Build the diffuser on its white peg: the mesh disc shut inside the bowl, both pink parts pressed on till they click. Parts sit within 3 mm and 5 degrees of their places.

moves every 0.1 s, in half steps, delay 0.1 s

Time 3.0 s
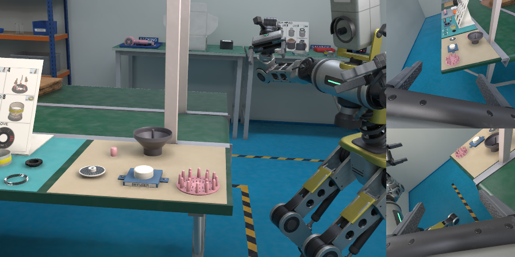C518 R570552620484551415411530535110e590578713 L590548491408540505524543587110e666591472

hold
B501500496
B505500486
B510500473
B514499460
L498500500 B518499448
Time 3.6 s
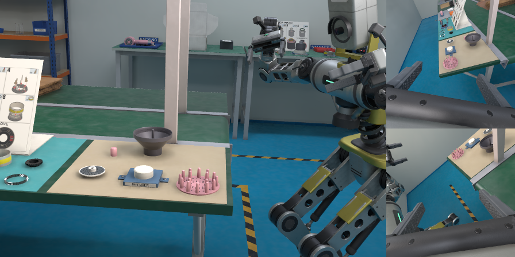C518 R568552625478551417414530541110e596578716 L579548495409540512530543585110e653591470

R500500502 L498500502 B521499439
B524499432
L498500502 B526498427
B526498424
B526498425
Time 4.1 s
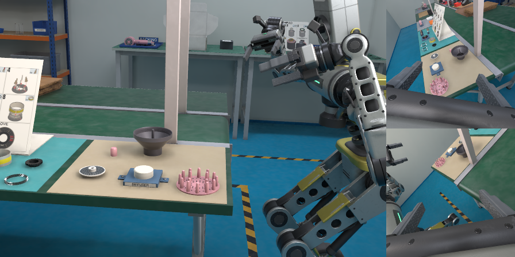C518 R565552643457551425428530562110e615578724 L542548515415540535551543575110e608591472

B525498429
B523499435
B520499442
B516499452
L502500498 B512499464
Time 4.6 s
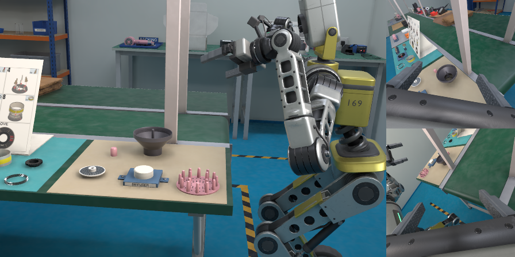C518 R567552661440551438445530578110e634578727 L513548542426540555568543560110e568591483

B507500478
B503500491
R500500498 L502500498
hold
hold
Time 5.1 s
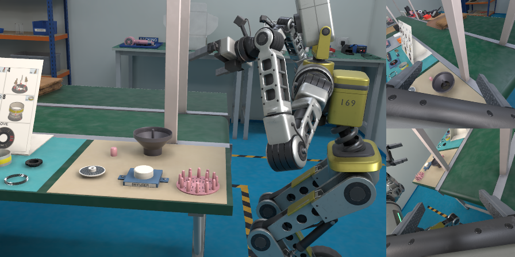C518 R567552662438551440447530579110e637578727 L510548545428540557569543558110e562592486

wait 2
R500496500 L500496500
R500484500e500484500 L500484500e500484500
R500468500e500468500 L500468500e500468500
R500454500e502452500 L500454500e500454498
R500448500e504446502 L500448500e500448496
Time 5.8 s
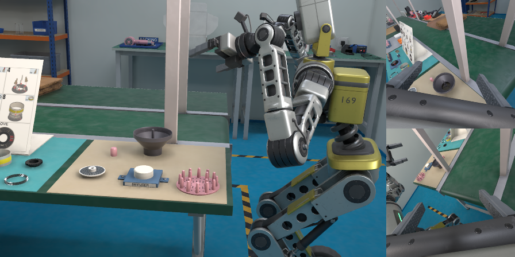C518 R567547662438551440447530579110e638571727 L510543545428540557569543558110e562585485

R500450500e502448502 L500450500e500448498
R500458500e500458500 L500458500e500458500
R500460500e500460500 L500460500e500460500
R500462500e498464500 L500464500e500464502
R500472500e494478498 L500472500e500476506
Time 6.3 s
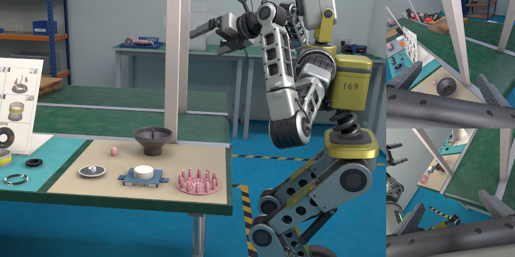C518 R567533662438551440447530579110e638558727 L510529545428540557569543558110e562573485

hold
hold
hold
hold
hold
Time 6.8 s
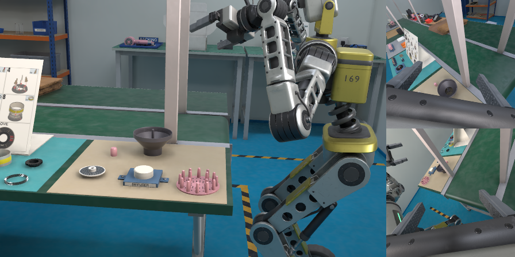C518 R567532662438551440447530579110e637558727 L510528545428540557569543558110e562572486

L488520499502496496500
L474546498501490490492
L460574498503482486500
L452588497503478482486
L450598497503476480500
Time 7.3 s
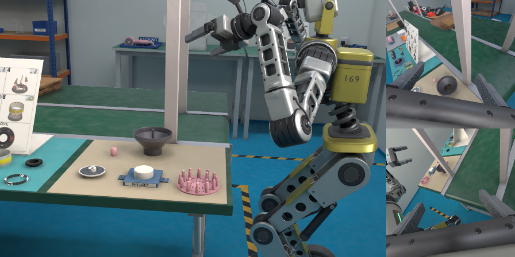C518 R567532662438551440447530579110e637558727 L504540544426544550566536565089e565579488

L450600497503474478482
L452598499505472478500
L454596499504472476482
L458592501504472476500
L462586500504472476487
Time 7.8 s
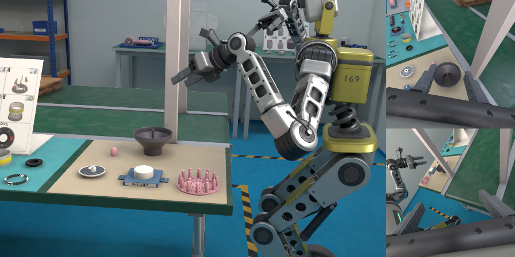C518 R567532662438551440447530579110e637558727 L491566544427559534554520581052e568584490

L466578502504472476500
L470572504504472476495e473502516
L474564506504472476500e467508522
L478556507504472476500e464508526
L482546507503472478500e464508528
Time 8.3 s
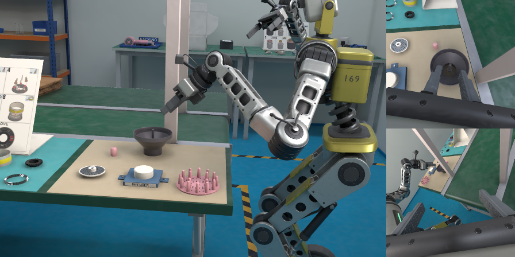C518 R567532662438551440447530579110e637558727 L482586545436574518534506594034e561585494

L486536507503476480500
L490524507503482484500
L494512506503488490500
L498504504502494496500
hold
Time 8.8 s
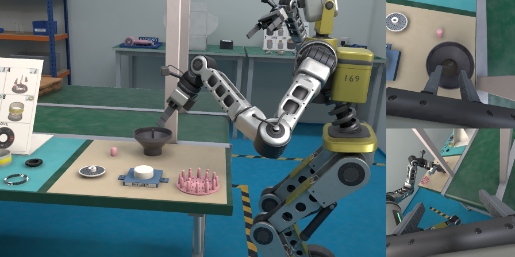C518 R567532662438551440447530579110e637558727 L479594547445583510518500598034e554587500

hold
L492514500500500500497
L484526501
L478534503500500500493
L476534503
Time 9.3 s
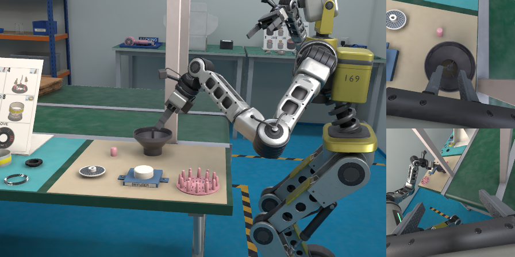C518 R567532662438551440447530579110e637558727 L476598547445583510517500599026e554588501

L480532503
L484524503
L490514503
hold
L498500500
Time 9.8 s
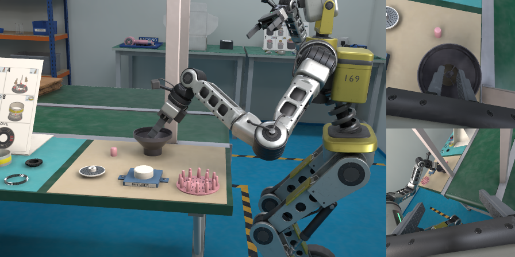C518 R567532662438551440447530579110e637558727 L473604548445583510517500598026e554589503

L500500500500500500480
hold
hold
hold
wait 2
L499480488500496500500
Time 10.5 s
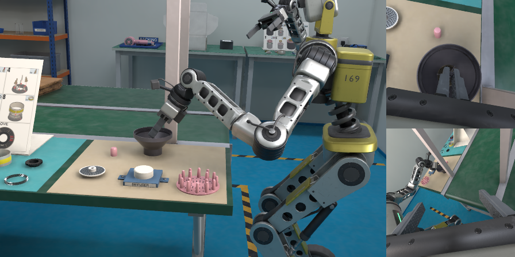C518 R567532662438551440447530579110e637558727 L473604548445583510517500598007e554589503

L498460472500490500500
L496450442500482500500
L497454416500476500500
L498462398500470500500e514478471
L497474392500466500500e518484473
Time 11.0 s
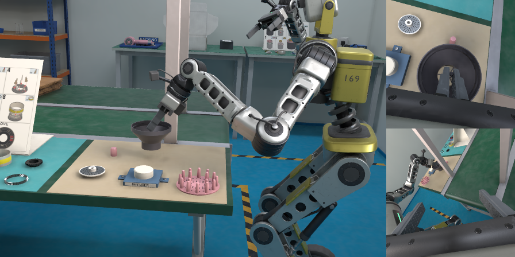C518 R567532662438551440447530579110e637558727 L472594534444583501502500600007e555584497

L497484388500466500500e520484475
L497490390500466500500
L498498400498472500500
L497504414498478500500
L498508438500486500500
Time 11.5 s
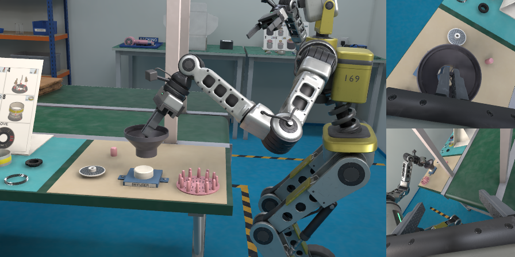C518 R567532662438551440447530579110e637558727 L471591505446583485474500596007e560580491

L500508460500492500500
L499506482
L500502494
L500500500
hold
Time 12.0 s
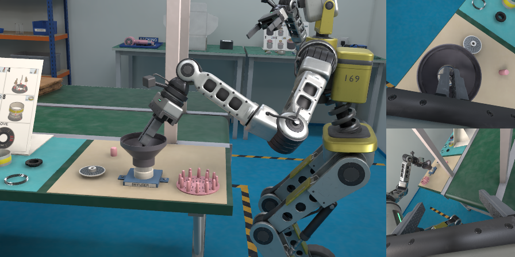C518 R567532662438551440447530579110e637558727 L471593498447583483469500595007e562580490

L500502502
L500510502498500502500
L500522502
L500524500
L502524500
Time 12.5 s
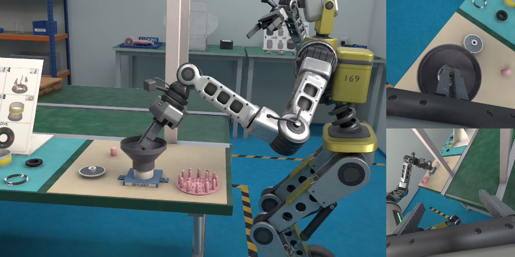C518 R567532662438551440447530579110e637558727 L471597498446582482469501595007e563581490

L500522500
L500522500
L500516500
L500508500500500500519
hold
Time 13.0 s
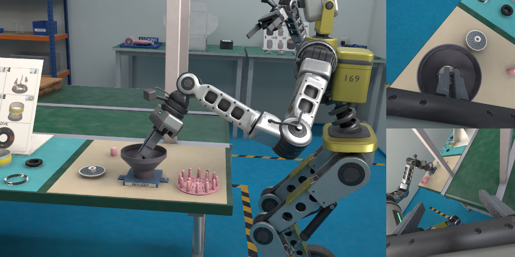C518 R567532662438551440447530579110e637558727 L471601498446582482469500595018e565583491

hold
hold
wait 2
L500480500
L498458502
L486446507e468480504
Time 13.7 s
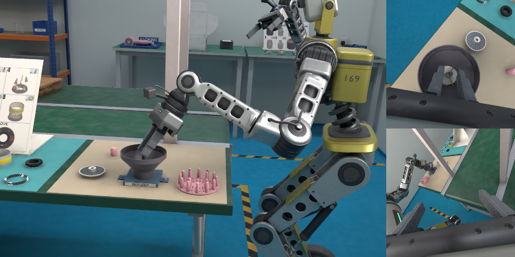C518 R567532662438551440447530579110e637558727 L471595498446582482469501595026e563581490

L469452514502498498500e451478515
L443472522504494494500e426478535
L422494529503492492508e413484555
L412518532503492492500e420482559
L414532527503494492514e428476559
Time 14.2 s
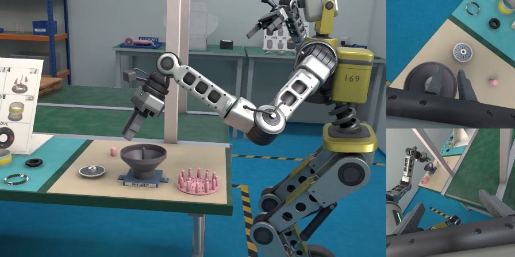C518 R567532662438551440447530579110e637558727 L455592504452586482464500593034e545576500

L425546517504494494500e443480554
L436554508502494496500e459480543
L458548501e472488528
L476534497500498500500e487492513
L490518497
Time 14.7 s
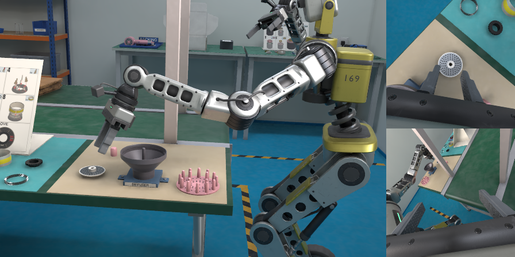C518 R567532662438551440447530579110e637558727 L440603506457588481460501592042e534571510

hold
L500502500
hold
L500504500502500500497
L494514498502500500497
L488526497500500500495
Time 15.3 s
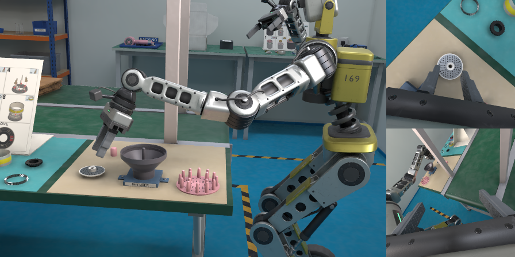C518 R567532662438551440447530579110e637558727 L440604506457588481460500592039e534571511

L482534497
L482538493
L486534493e487492511
L490526495
L494512496500500500500
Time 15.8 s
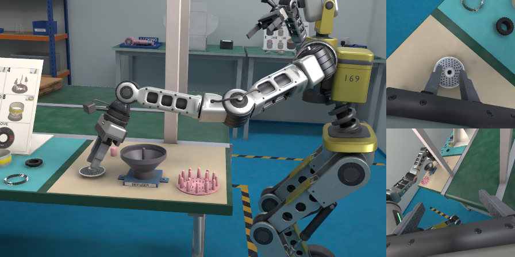C518 R567532662438551440447530579110e637558727 L436613505457588481460500592034e531570514

L496506498
hold
hold
hold
L500500500500500500480
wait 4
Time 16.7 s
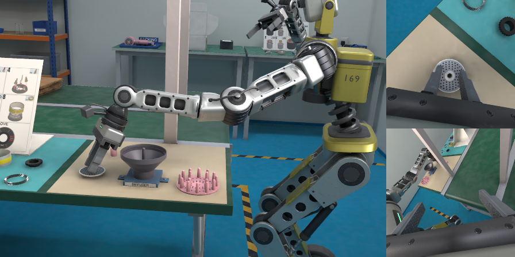C518 R567532662438551440447530579110e637558727 L435614504457588481460500592034e531570515

hold
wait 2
L500500500500500500494
hold
hold
L502478500
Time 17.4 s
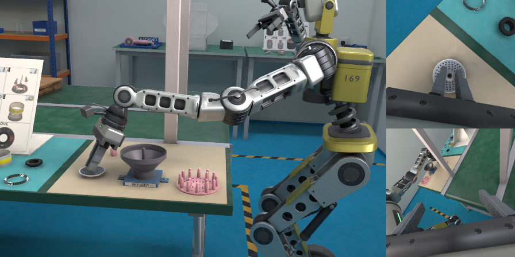C518 R567532662438551440447530579110e637558727 L435614504457588481460500592018e531570515

L506452500500502500500
L518424497500504500500
L534412494500504500500
L554416491500506500500
L571430486502506498500
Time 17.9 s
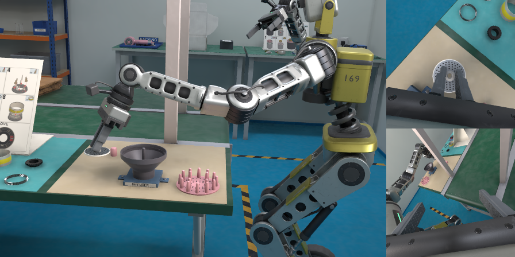C518 R567532662438551440447530579110e637558727 L442595503456588482463500593018e536567506

L587448483502506498500
L595466482500506500500
L593486482500506500500
L581500485
L560506490502502498500
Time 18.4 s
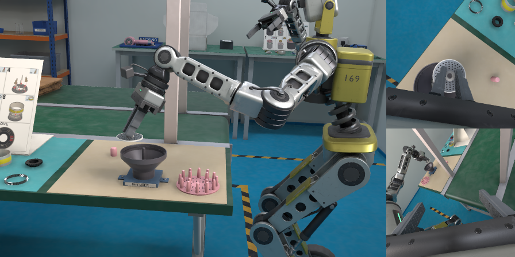C518 R567532662438551440447530579110e637558727 L465588498455588485468500595018e556561486

L538508496
L518508499500502498500
hold
hold
L500500498
L500502498
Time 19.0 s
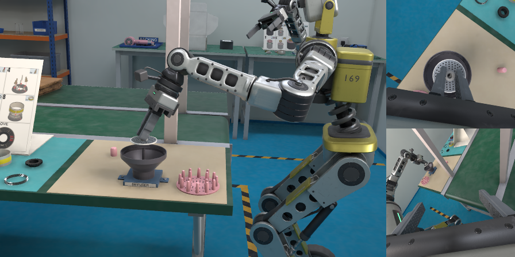C518 R567532662438551440447530579110e637558727 L470589498455588485469500595018e561557482

L500510500
L500522500500500502500
L500528500
L500530500
L500538500
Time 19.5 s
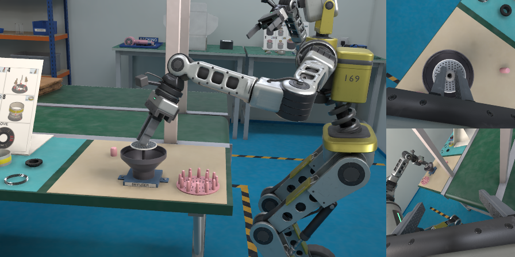C518 R567532662438551440447530579110e637558727 L470593498455588485469500595018e562557481

L500542500
L500538500e502516502
L500530500
L500518500
L500506500500500500514
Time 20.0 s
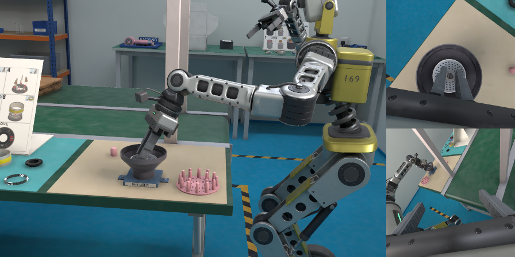C518 R567532662438551440447530579110e637558727 L470603498455588485469500595018e563559481

L500502500
hold
hold
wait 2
L510478503
L522456507
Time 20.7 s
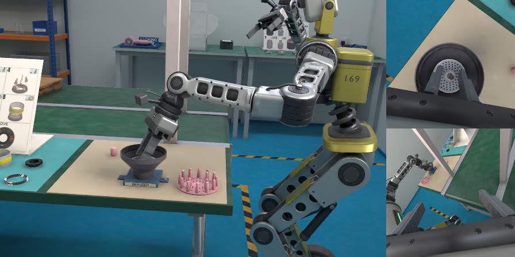C518 R567532662438551440447530579110e637558727 L471602498455588485469500595032e564558481

L534442506498496502500
L545446507498492502500e531354486
L562468504496486504500e542332499
L580492495497478508525
L589510484497472510500
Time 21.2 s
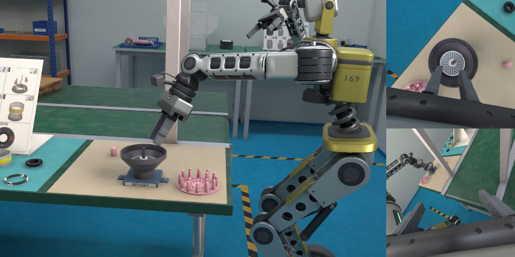C518 R567532662438551440447530579110e637558727 L485592499453585478459501591050e573524479

L589520480495468510532
L585530481495466510500
L579540479495468510500
L559542478495476508500
L531538482496486506500
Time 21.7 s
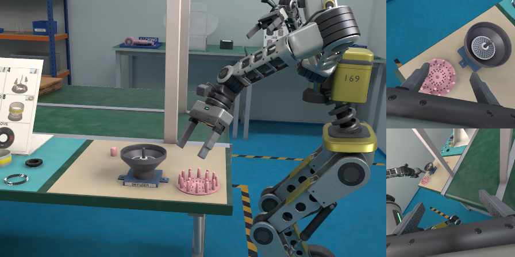C518 R567532662438551440447530579110e637558727 L506599494453580462437500578082e581515481

L511526489
L504510494500498500500
hold
hold
L500502500500500500497
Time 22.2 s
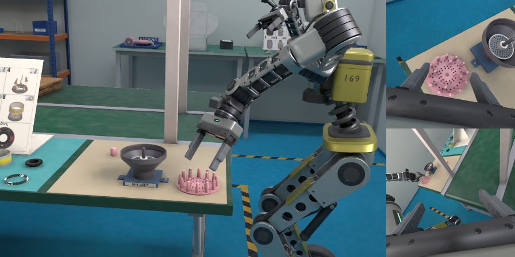C518 R567532662438551440447530579110e637558727 L508603492453578459434500575082e581517480

L498518498
L496534494
L494538492
L494532496
L496520498
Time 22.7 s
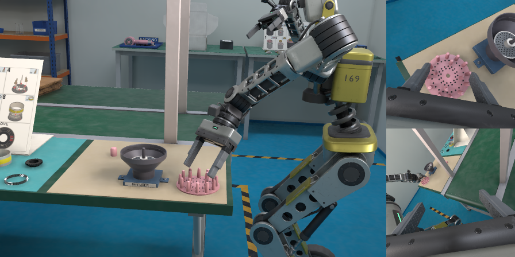C518 R567532662438551440447530579110e637558727 L507610491453578459434500575079e578522479

L498508498
hold
hold
L500502500500500500460
L500502500500500500460
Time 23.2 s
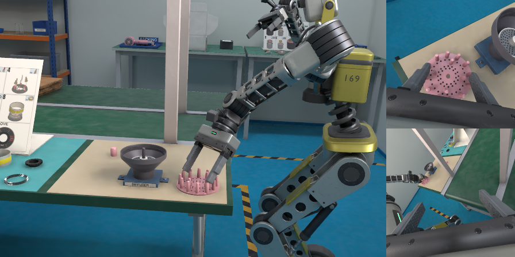C518 R567532662438551440447530579110e637558727 L507611490453578459434500575069e577523479

L500502500500500500460
L500500500500500500490
L500500500500500500490
L500500500500500500490
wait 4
L500476500500502500500
L496446502500508500500
L490414503500516500500e536428524
L482400505500522500500
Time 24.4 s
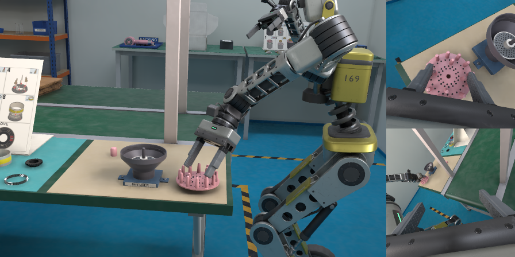C518 R567532662438551440447530579110e637558727 L506604491452578461437500578068e582514481

L466398508500524500500
L447408513500526500500
L423438515500528500500
L407470518500528500500e452518497
L405502518500524500500e433540490
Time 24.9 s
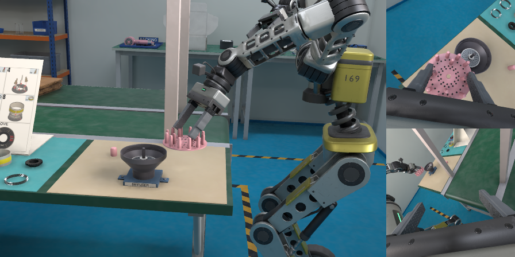C518 R567532662438551440447530579110e637558727 L492582494444578473457500590068e581507485

L413520517500518500500e433556486
L437524512500512502500e449552489
L460520506500506502500
L482510503
L494504500
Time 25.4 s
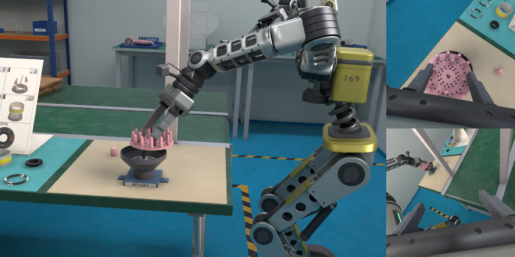C518 R567532662438551440447530579110e637558727 L475585497441578480468500595068e570517483

hold
hold
L488506503
L476512505498502500500
L480520503
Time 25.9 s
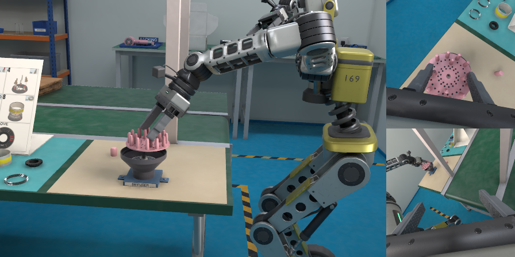C518 R567532662438551440447530579110e637558727 L471588498441578480469501595068e567520483

L492524500
L498526500
L500530500
L500534500502500498500
L502538500502500494500
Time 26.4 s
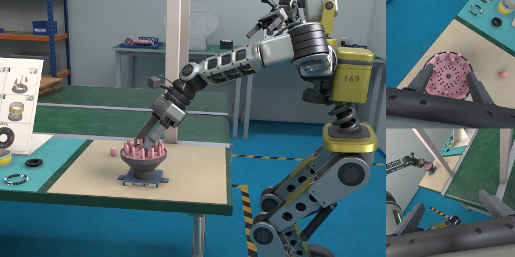C518 R567532662438551440447530579110e637558727 L471593498440578480469500595068e565525482

L504550500503500490500
L506564500503500488500
L506568500505500488500
hold
L508550498505500490500
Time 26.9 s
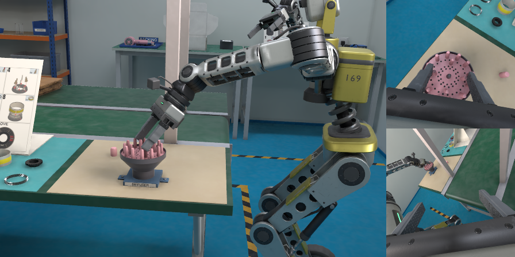C518 R569532663438550440447530579110e637558727 L470593498441578480469501595069e564527482

L506532498504500494500
L504514498502500496500
L504496500500500498500e506484502
L502494500500500500500e504486502
hold
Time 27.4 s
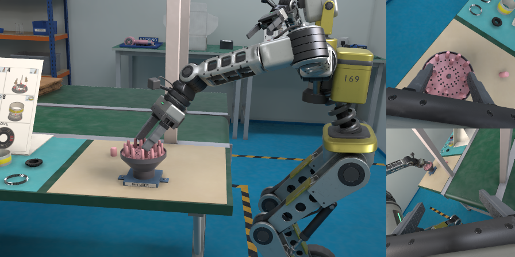C518 R567532662438551440447530579110e637558727 L471593498440578480469501595068e566525482

L502496498
hold
L500496500
L500498502
hold
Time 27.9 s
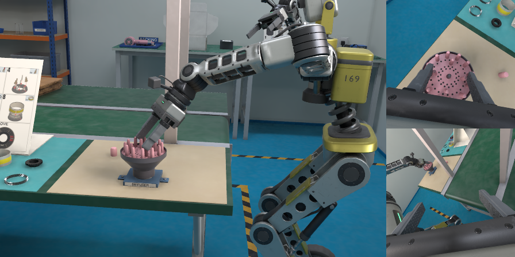C518 R567532662438551440447530579110e637558727 L471593497440578480469500595068e566525482

hold
L502502500
L502506500
L500506500
L500504500500500498510
hold
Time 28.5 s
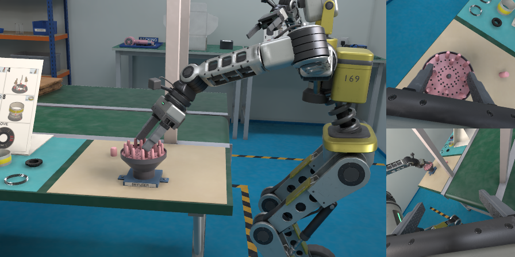C518 R567532662438551440447530579110e637558727 L471593498440578480469500595074e565526481

L502500500
L500482500
L496464506500502500500
L486458527500506500500
L473464552500512498500e473478520
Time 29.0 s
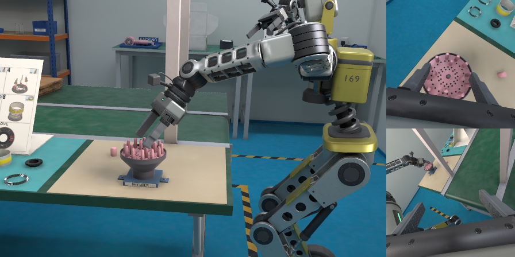C518 R567532662438551440447530579110e637558727 L470588499440578481470501595078e565523482

L463482574500518496500e452468535
L456498591502524496487e441466546
L454516595502528496500e437474552
L456528593502530498484e437484554
L458538591502528498500e437496554
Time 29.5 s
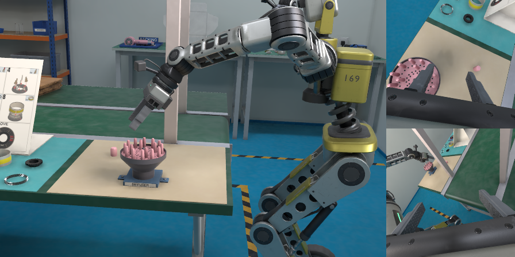C518 R567532662438551440447530579110e637558727 L459587520440580493489501599054e550516495

L461548585502526496488
L468558570502524496500
L475562552502520498500
L486552529500512500500
L493536512500506500500
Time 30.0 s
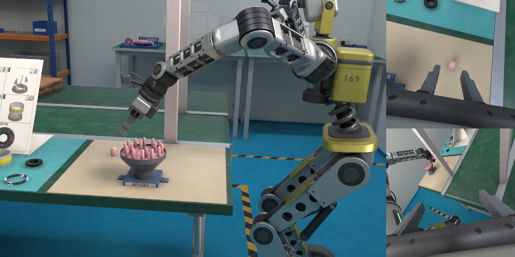C518 R567532662438551440447530579110e637558727 L451601539443582506510500599042e536520507

L498518502
hold
hold
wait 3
L500500498
hold
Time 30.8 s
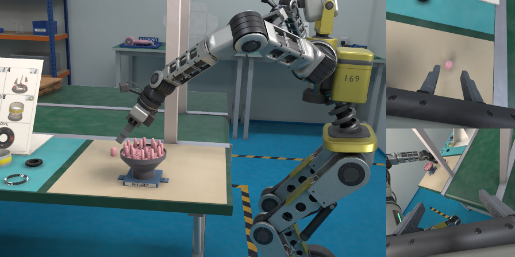C518 R567532662438551440447530579110e637558727 L450605540443582507512500599042e535521507

hold
hold
L492512499500500502497
L482524497500502502492
L476532499
L476534501500500500500
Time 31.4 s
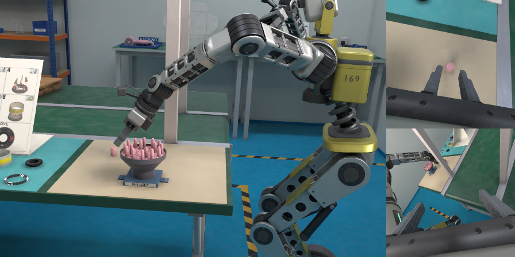C518 R567532662438551440447530579110e637558727 L447610539442581507513500599034e533524510

L480530503
L484524503
L490512501
L494506500
L498502500
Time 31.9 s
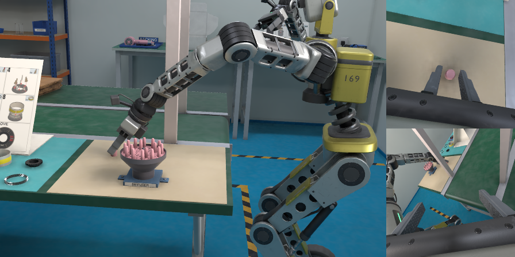C518 R567532662438551440447530579110e637558727 L443614540442581507512500599034e529528513

L500500500
L500498500500500500466
hold
hold
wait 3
L506480494500498500500
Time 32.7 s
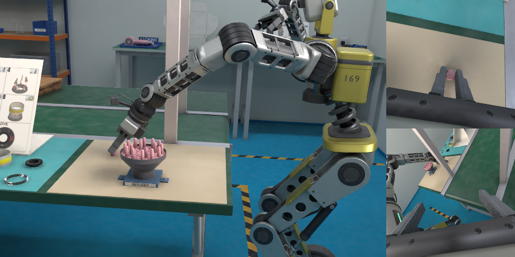C518 R567532662438551440447530579110e637558727 L443614540442581507512500599018e529528513

L511456483500494500500
L520434467500488500500
L531426450500482500500
L538424440500478500500
L544430431500476498500
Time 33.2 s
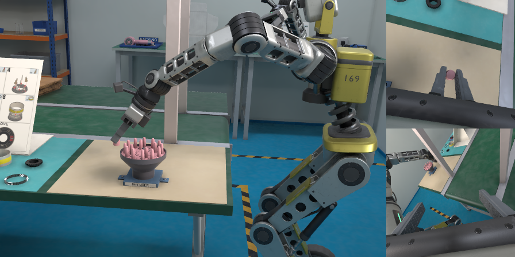C518 R567532662438551440447530579110e637558727 L450598530441581500500500600018e540518504

L547438425500474498500
L549444421500472500500
L551454417498474500500
L553466415498476498500
L551486421500480498500e561516456
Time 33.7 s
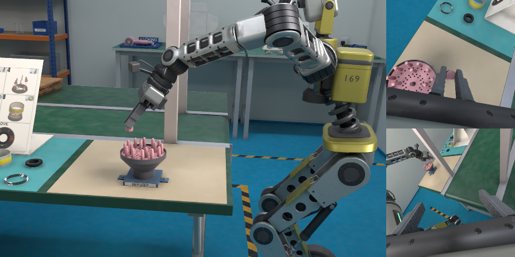C518 R567532662438551440447530579110e637558727 L462584511443581488479500598018e557516489

L546506431500484500500
L531518452498490500500
L518520473
L507512488
L502504496500498500500
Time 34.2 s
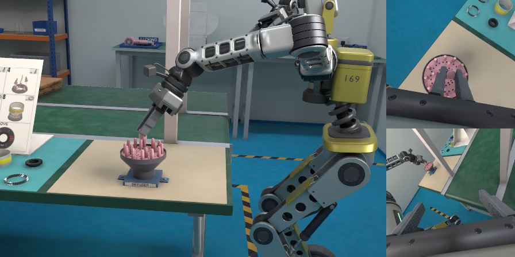C518 R567532662438551440447530579110e637558727 L471587498445581482469500595018e566520483

hold
hold
L500512500
L500524500
L500528500
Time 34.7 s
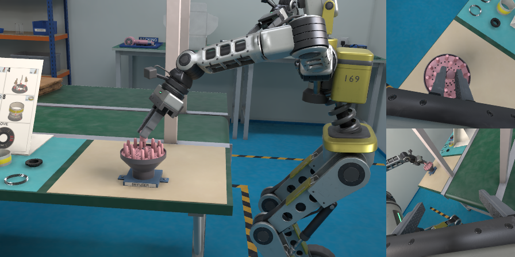C518 R567532662438551440447530579110e637558727 L471589497445581482469500595018e565522483

L500524502
L500524502
L500526500
L502532500502500496500
L502532500502500494500
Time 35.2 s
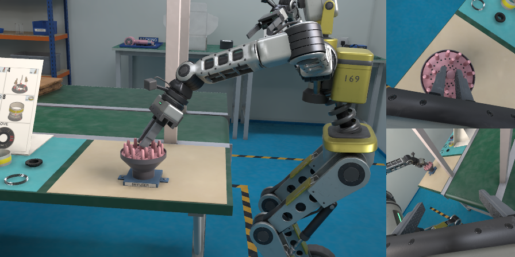C518 R567532662438551440447530579110e637558727 L471596498445582482469500595018e563525483

L502538500501500492500
L504550500503500490500
L504554500
hold
L506538500506500494500
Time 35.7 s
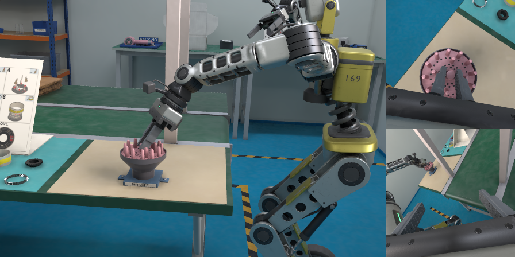C518 R568532662438550440447530579110e637558727 L470596498446582481469501595019e562525483

L504522500504500498500
L504504500502500500500
L502490500500500500500
L500488500500500502500
L500488500
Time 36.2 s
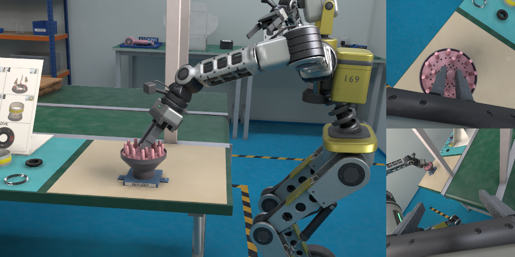C518 R567532662438551440447530579110e637558727 L471596498445582482469500595018e564525482

hold
hold
hold
hold
L500504500
L500510500
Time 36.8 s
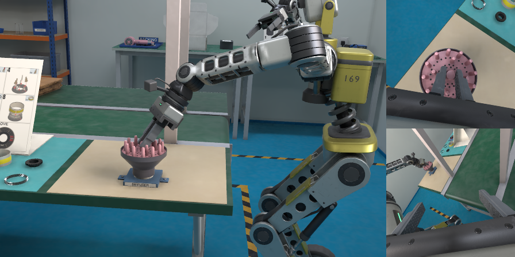C518 R567532662438551440447530579110e637558727 L471595497445581482469500595018e564525482

L498510500
L498504500500500500510
L500502502500500500508
hold
L502500500
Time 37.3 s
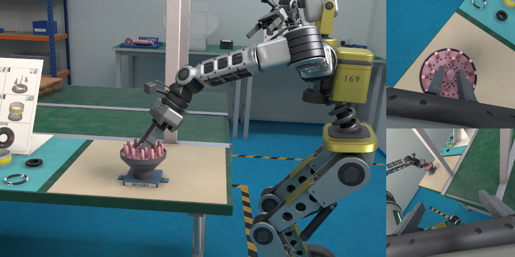C518 R567532662438551440447530579110e637558727 L471596498445581482469500595026e564526482

L502498500
L506484502e506484502
L512464503
L520440507
L531426510
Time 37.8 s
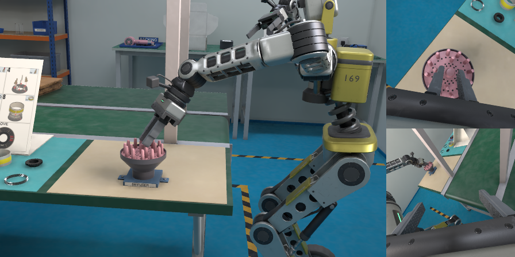C518 R567532662438551440447530579110e637558727 L473589498444581482469500595026e567521482

L539420512
L545422513
L543430513
L537440512500500498540
L524460506500500498540
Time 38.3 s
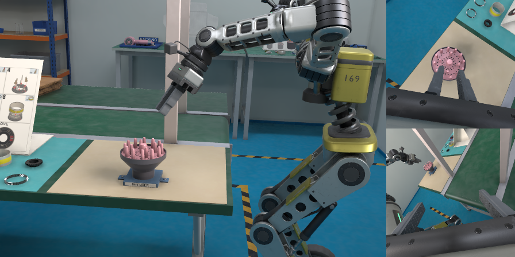C518 R567532662438551440447530579110e637558727 L484569502445581482469500595038e579509484

L512480503500500500540
L504494502500500500540
L500498500500500500532
hold
L500500500
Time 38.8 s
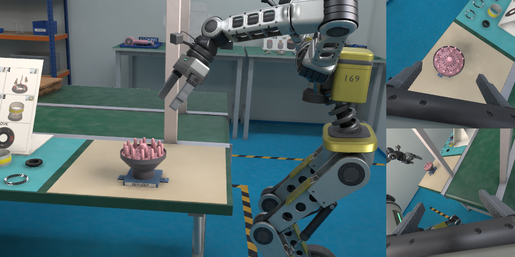C518 R567532662438551440447530579110e637558727 L486566502445581482469500595110e581507485

hold
hold
hold
hold
hold
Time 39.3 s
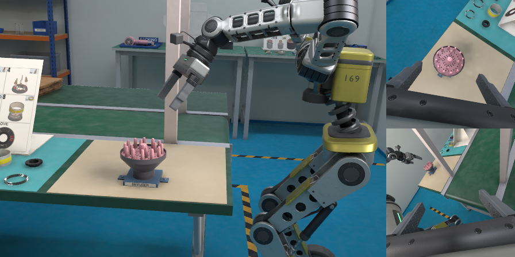C518 R567532662438551440447530579110e637558727 L486566502445581482469500595110e581507485

hold
hold
hold
hold
hold
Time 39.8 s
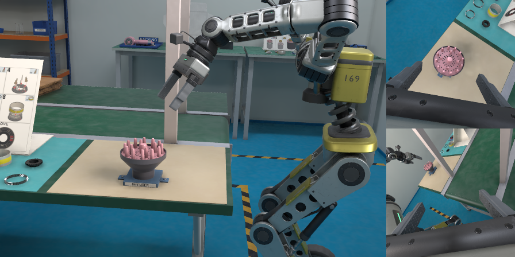C518 R567532662438551440447530579110e637558727 L486566502445581482469500595110e581507485

done
